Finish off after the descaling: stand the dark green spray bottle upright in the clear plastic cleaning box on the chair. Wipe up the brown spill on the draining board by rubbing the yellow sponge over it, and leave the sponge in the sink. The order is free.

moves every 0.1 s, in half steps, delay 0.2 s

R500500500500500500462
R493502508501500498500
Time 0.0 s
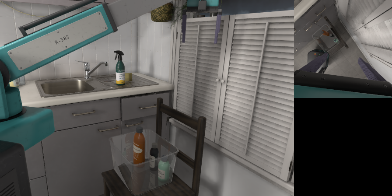C516 R558507497500600500597500475128e538447487

R484504517505502493500
R466508536507502492500
R448514555509504495500
R435518566509506495500
R429520575509506495500
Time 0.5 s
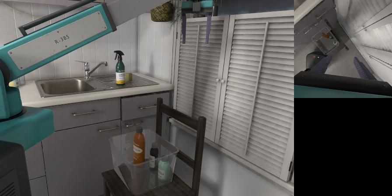C516 R555508501504600503597497474090e532448488

R424520577510504497500
R424520577510504497500
R425520575510506497500
R425520575510506497500
R424520577509506499500
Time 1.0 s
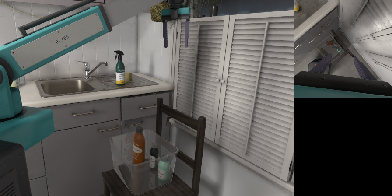C516 R534514522508599511595495469090e512454499

R422520576506506500500
R423520575504506501500
R423520575503506503500
R425520575504504501500
R425522575506504500500
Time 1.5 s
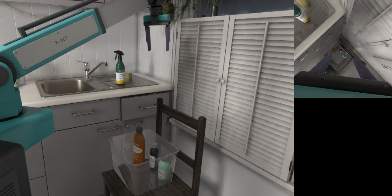C516 R515518541510598516593496464090e492460513

R423522575507506499500
R423520575510506497500
R424518577510506497500
R424518577508506497500
R425520575508506497500
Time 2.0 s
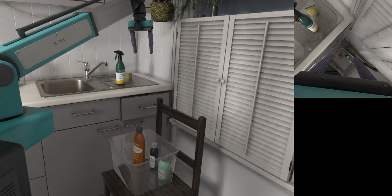C516 R493525563512597521591498458090e473466528

R425520575509504499500
R425520575509504499500
R425520575508506497500
R424520577508506497500
R424520577508506497500
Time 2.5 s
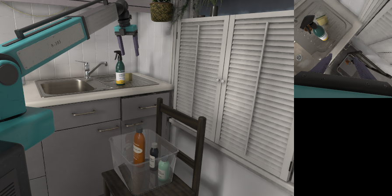C516 R473530583516595527588499453090e454471541

R426518576508506497500
R425518575510504497500
R426520572510504497500
R429518569507504499500
R443514557505504498500
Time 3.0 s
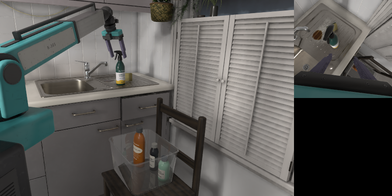C516 R453535603521592533586499448090e433477556

R460510540504504500500
R481506520
hold
hold
R500498500
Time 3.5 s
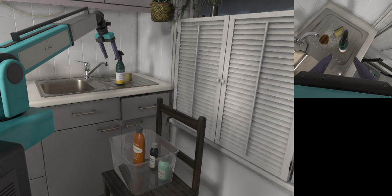C516 R442538614523591535584500445090e420481566

hold
hold
hold
hold
R507502514501500498500
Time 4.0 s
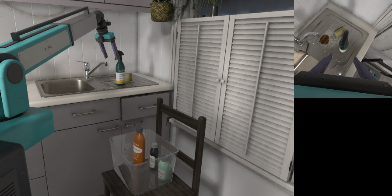C516 R441538614523591535584500446090e421481566

R519506529
R530510549
R537512564
R538514567
R535514557
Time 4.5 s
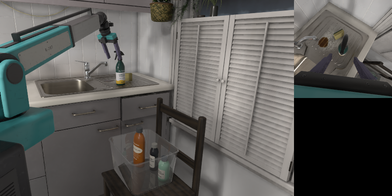C516 R446539622523591535584500446090e423482572

R526508538
R514502523
R507500509
hold
R500500500
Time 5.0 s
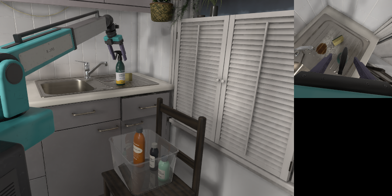C516 R453542633523591535584500446090e430484584

R500500500500500500460
R500500500500500500460
R500500500500500500460
R500500500500500500460
R500500500500500500460
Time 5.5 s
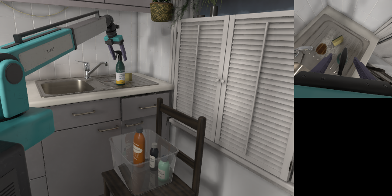C516 R453542633523591535584500446088e431484585

R500500500500500500475
hold
hold
hold
hold
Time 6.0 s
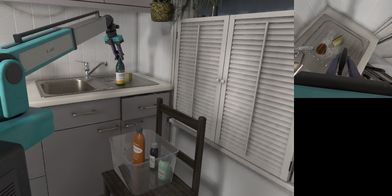C516 R453542633523591535584500446030e431484585

hold
R500498500502500501494
hold
hold
hold
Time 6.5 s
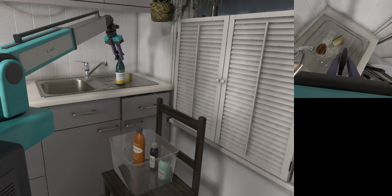C516 R453542633523590536584500446030e431484584

R501490496
R503478488
R509462471500496500500
R517454453501494498500
R523462432501490498500
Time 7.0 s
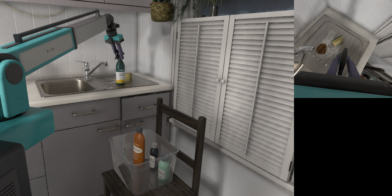C516 R454540631523591536584500446030e431483583

R528478414500484500500
R534488404500480500500
R536496400500478500500
R535500398500478500500
R535500396500478500500
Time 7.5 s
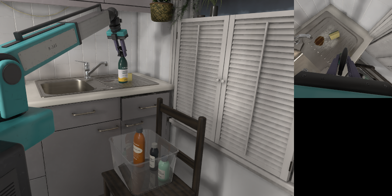C516 R460533614518590538590500456030e439477564

R535500396498478499500
R535502398498478499500
R533512401501480498500
R530524404501480498500
R526540407500482500500
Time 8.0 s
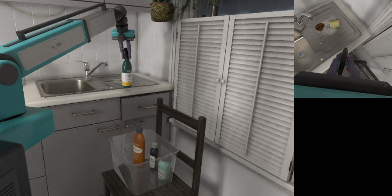C516 R470535584509591542597501478030e452479536

R522554412498484499500
R522562414498484499500
R521562416498484499500
R522562414500484500500
R522562414500484500500
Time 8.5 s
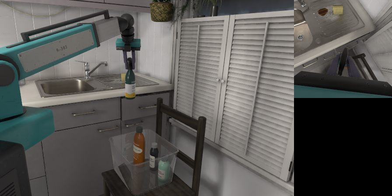C516 R477548560502590543600500494030e460490512

R522562414498486499500
R522562414498486499500
R522562414500484500500
R521562416500484500500
R520560418498486499500
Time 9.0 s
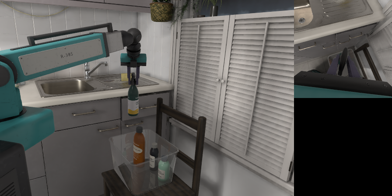C516 R482566537496590543600500508030e467505492

R517554425498486499500
R512540442498490499500
R509524462498494499500
R505510483500496500500
hold
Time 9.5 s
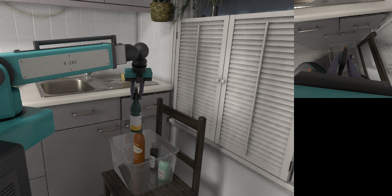C516 R487580519491591542598500520030e473518475

hold
hold
R498512499
R501534498500502500500
R501562498
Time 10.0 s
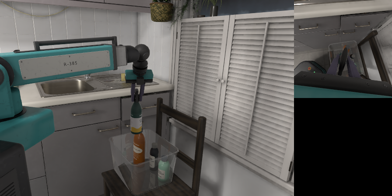C516 R487581517491591541598500521030e474520473

R500582500
R498594499
R498598499
R499598497
R501598498
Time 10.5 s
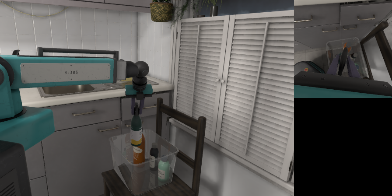C516 R487602517491590542598500521030e474534473

R501598498
R501598498
R498598499
R498596499
R499588497
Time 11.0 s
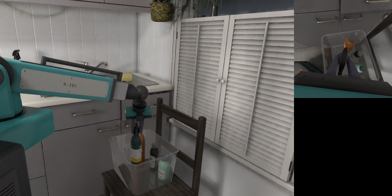C516 R487630517491590542598500521030e474557473

R501574498
R501548498
R498526499
R498508499
hold
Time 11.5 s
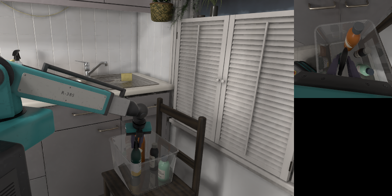C516 R487649517491591542598500521030e475576474

R501496498
hold
hold
R500502500
R500506500
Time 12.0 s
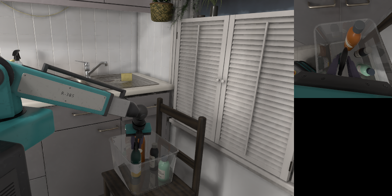C516 R487650517491591541598500521030e475577474

R500508500
R500508500
R500508500
R500508500
R500496500
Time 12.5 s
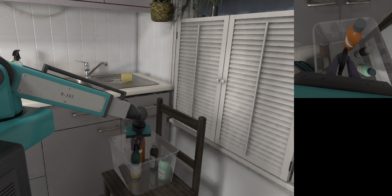C516 R487653517491591541598500521030e475579474

hold
R500498500
hold
hold
hold
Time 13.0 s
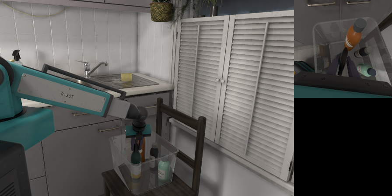C516 R487653517491591541598500521030e475579474

R500500500500500500540
hold
hold
hold
hold
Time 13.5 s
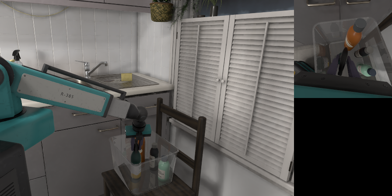C516 R487653517491591541598500521032e475579474

hold
hold
hold
hold
R501484496
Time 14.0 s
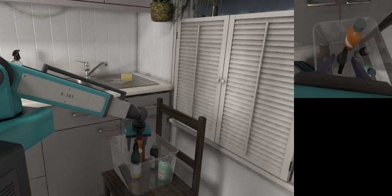C516 R487653517491591541598500521070e475579474

R501466492
R502440490
R500420494500500500540
R498410510502500501540
R494410530504500501540
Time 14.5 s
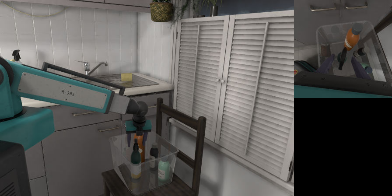C516 R487643516491591541598500521070e475573473

R491414555506502502540
R489418571506502500540
R487420577506502500520
R487420577508502501500
R487418577508502501500
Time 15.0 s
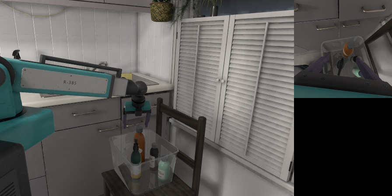C516 R485620528491589545598500520119e473554479

R487418577508500501500
R486420578507500503500
R486420578507502503500
R487420577508502501500
R485420576508502501500
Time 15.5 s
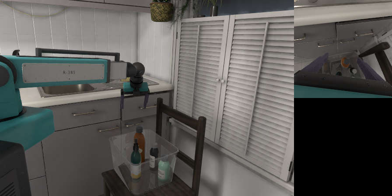C516 R482599548490586550598500518120e471538493

R487422577508502501500
R488424579508502501500
R485438585510500502500
R483456592512500503500
R481474602516502502500
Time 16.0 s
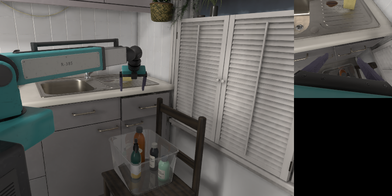C516 R478578569491583556599500516120e469522509

R480488608518502503500
R480496610518502503500
R481496613521502502500
R481496613521502502500
R480498610518500503500
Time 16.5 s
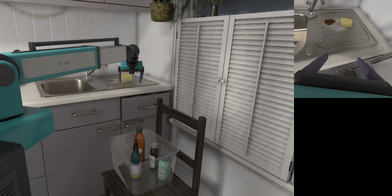C516 R473573594490575565599500515120e467522527

R481498611518502503500
R481496613521502502500
R480496610521502502500
R480498608518500503500
R482496605518502503500
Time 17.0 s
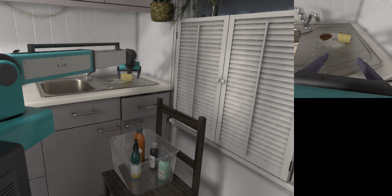C516 R467572627489561578599500514120e464528548

R483496597516502502500
R486498572513502501500
R492498546508500501500
R496498520
R500498506
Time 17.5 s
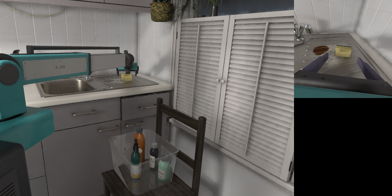C516 R463572650489551586599500513120e461535567

hold
hold
R498506510
R496514526503502499500
R494526547
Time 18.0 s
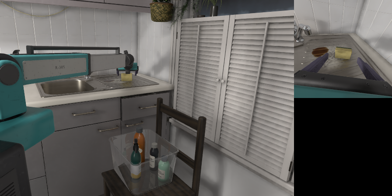C516 R463571653489549586599500513120e461536569

R493532560500502500500
R493532562500502500500
R492526553
R495516535
R498506521500502500500
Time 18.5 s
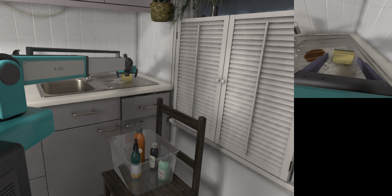C516 R461578665490548587599500512120e459542581

R498502510
hold
hold
R501500498500500500460
R500500500500500500460
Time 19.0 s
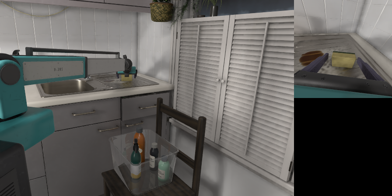C516 R461580670491548587599500511120e458544586

R500500500500500500460
hold
hold
hold
R500500500500500500460
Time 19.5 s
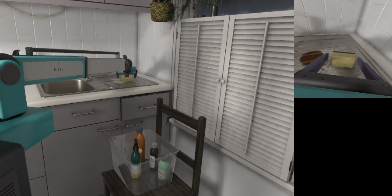C516 R461580670491548587599500511120e458544586

R500500500500500500472
hold
hold
hold
hold
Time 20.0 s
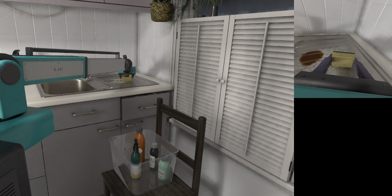C516 R461580670491548587599500511079e458544586

hold
hold
hold
hold
R500502500
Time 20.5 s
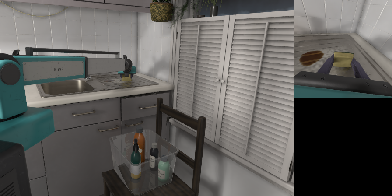C516 R461580670491548587599500511063e458544586

hold
hold
R493496497
R484490491
R467482480500506500500
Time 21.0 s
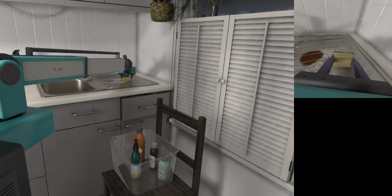C516 R461580670491548587599500511063e458544586

R452478470500514500500
R439482463500520500500
R434490461500526500500
R438494462500526500500
R443496464500524500500
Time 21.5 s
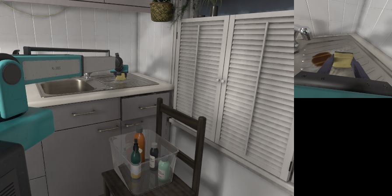C516 R451576664498548588600500502063e444541579

R449496467500524500500
R445496470500524500500
R439498474499524502500
R437500479499522502500
R435502496500516500500
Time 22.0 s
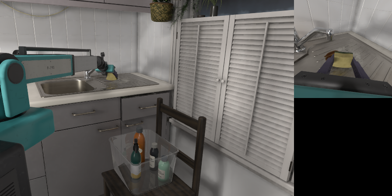C516 R433575654520548585597500477063e417540570

R429506515500510500500
R429510532
R431510539
R434510540
R441508535
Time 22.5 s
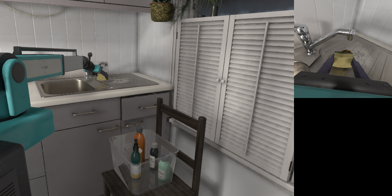C516 R417576655529548583594500467063e395540572

R455506525
R474504516
R489502506
hold
hold
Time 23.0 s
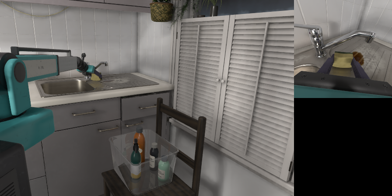C516 R403578663529548583594500467063e384542580

hold
R506510507
R513520512
R522520520500498500500
R532512523500492500500
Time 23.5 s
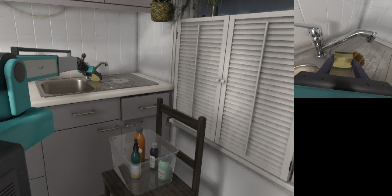C516 R404579664528548583595500467063e384543581

R541508527500488500500
R545504529500486500500
R544502530500486500500
R546502531500486500500
R546502531500486500500
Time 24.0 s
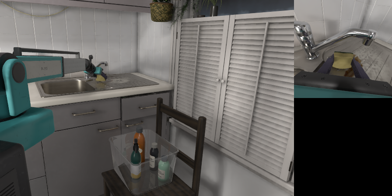C516 R413582671521548585597500476063e395546586

R546502529500486500500
R545500529500486500500
R547500527500488500500
R549502524
R548502519500496500500
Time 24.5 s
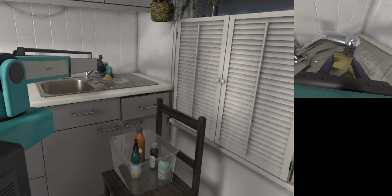C516 R425581678510548587599500488063e412546592

R545502507
R540502490
R521502470
R506502453
R494504446498502499500
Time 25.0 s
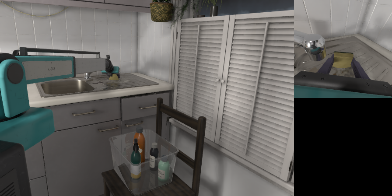C516 R436581680507548588600501491063e425546595

R486504449
R471504458498504499500
R458504466500508500500
R451504472500508500500
R448504473498508499500
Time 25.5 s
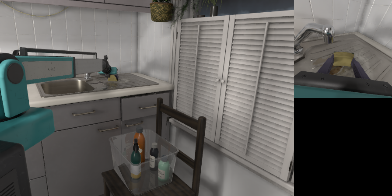C516 R433581668510548587599500489063e423545583

R450502474498508499500
R448502473499508502500
R449502471499508502500
R448502473500508500500
R450502474498508499500
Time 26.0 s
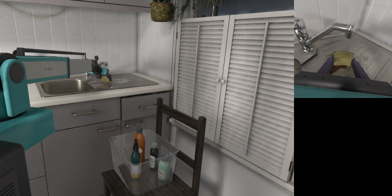C516 R422582662516548586598500482063e408546577

R450502474498508499500
R452502474500508500500
R452502474499508502500
R454502475499508502500
R452502474500506500500
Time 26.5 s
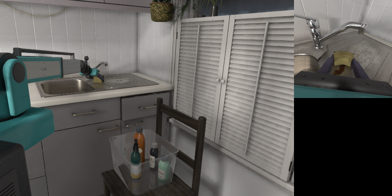C516 R407582654523548585597500474063e392546570

R452502474500506500500
R453500473497508501500
R459492468495506502500
R465482458490504503500
R475476438485498505500
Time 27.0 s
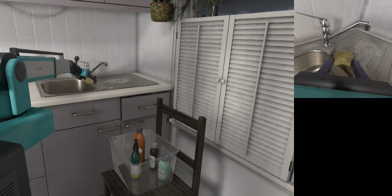C516 R395582646528549583595500468063e378545564

R484474416480494507500
R493474400477492508500
R496478393476492506500
R496480402479492504500
R497484421483492506500
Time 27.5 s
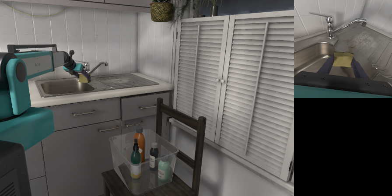C516 R390576626523562575596500471063e375533551

R499492454
R500498485496498500500
hold
hold
hold
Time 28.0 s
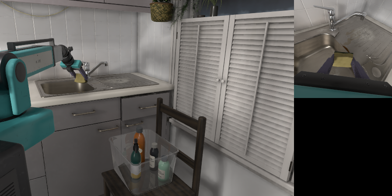C516 R389573612518570569597500475063e378524539

hold
R520506519510504497500
R543514539521508496500
R561520552529510492500
R566524556532510491500
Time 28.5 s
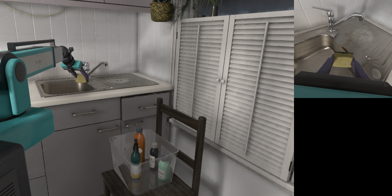C516 R392574615520567571596499473063e379526539

R553528549526508493500
R536530540517504494500
R514524534510502497500
R497518533
R486510535
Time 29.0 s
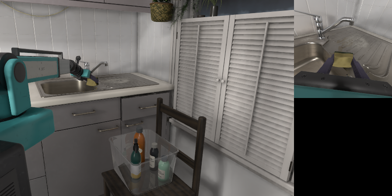C516 R405581627529549582594500467063e385543544

R480506539
R477504542
R477504542
R477502542
R478502539
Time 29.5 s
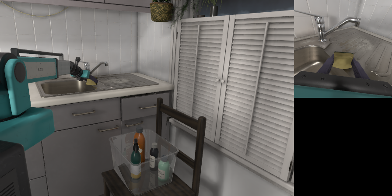C516 R401582637529548583594501467063e382546553

R486502525
R495502507
R509502484
R517502468
R521502459
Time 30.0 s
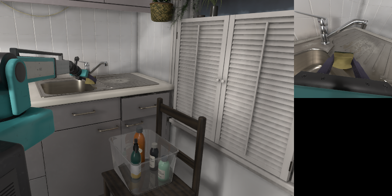C516 R398582643529548583594501467063e378546561

R522502455
R522502455
R520500456
R506490453491500501500
R489478448483500504500
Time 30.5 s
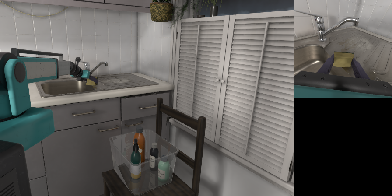C516 R403582632528548583594501467063e383546551

R464466440477496508500
R444464435473490509500
R438468441471488508500
R445476450475490507500
R468486472485494505500
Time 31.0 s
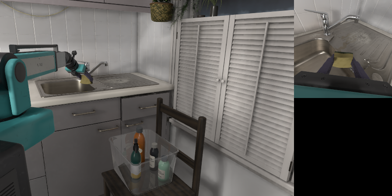C516 R395575617522563574596500471063e381533541

R489496489
hold
R499500502
hold
hold
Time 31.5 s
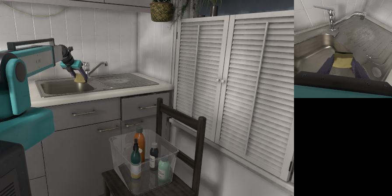C516 R389573612518570569597500475063e378524539

hold
R502498501
hold
hold
hold
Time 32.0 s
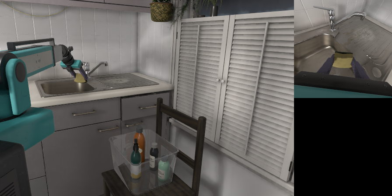C516 R389573612518570569597500475063e378524539

R494512500493498501500
R488524497486498503500
R478542496476498506500
R471556493467496508500
R465562490462494509500
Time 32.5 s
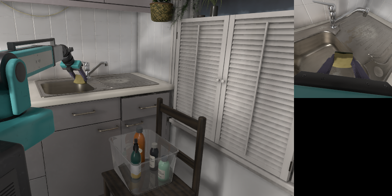C516 R388576612516575564597500476063e378524541

R466564488462494509500
R468570489465496507500
R471578491469496507500
R477592493474498505500
R483600493481500505500
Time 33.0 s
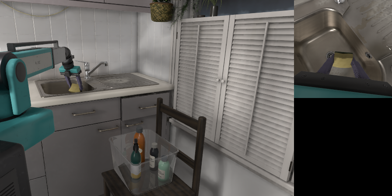C516 R380592609508591539598500479063e376528557

R487594495486500503500
R493576497490500503500
R496550499
R500528500500500500540
R500510500500500500540
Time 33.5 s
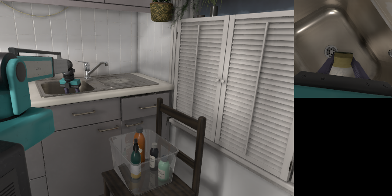C516 R375617608505597523598500480063e374545567

R500504500500500500540
R500502500500500500540
R500500500500500500522
hold
hold
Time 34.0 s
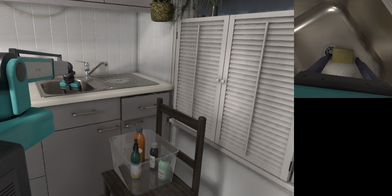C516 R375619608505597523598500480105e374548567

hold
R500486496
R499468491
R497442486
R496420483
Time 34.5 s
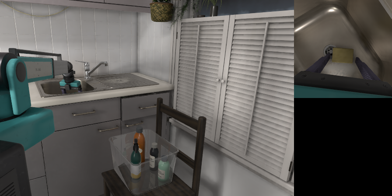C516 R375618608505597523598500480105e374547567

R496406477
R496398477
R494396476
R494398476
R496402477
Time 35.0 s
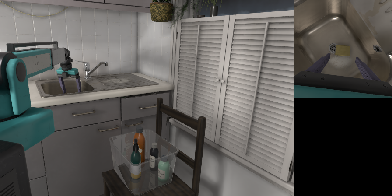C516 R374597603505597523598500480105e373529561

R496412479
R495434485
R497458490
R500480496
hold
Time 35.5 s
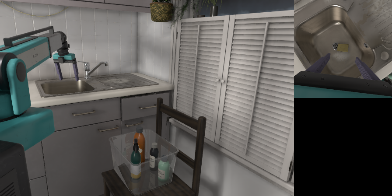C516 R373572597505597524598500480105e372508556

hold
hold
hold
hold
hold
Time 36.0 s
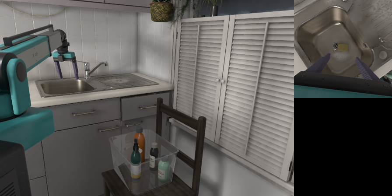C516 R373571596505597523598500480105e372506555

hold
hold
hold
hold
hold
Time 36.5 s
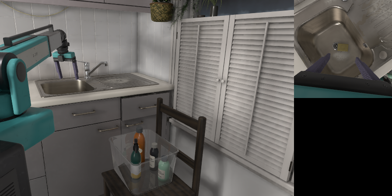C516 R373571596505597523598500480105e372506555

hold
hold
hold
hold
hold
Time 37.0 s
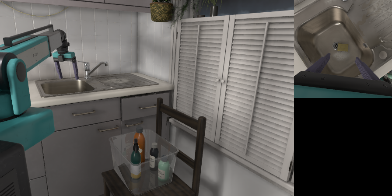C516 R373571596505597523598500480105e372506555

hold
hold
hold
hold
hold
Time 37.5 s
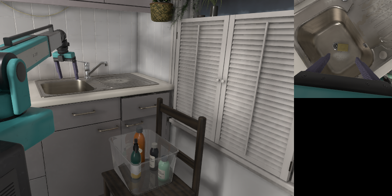C516 R373571596505597523598500480105e372506555

done
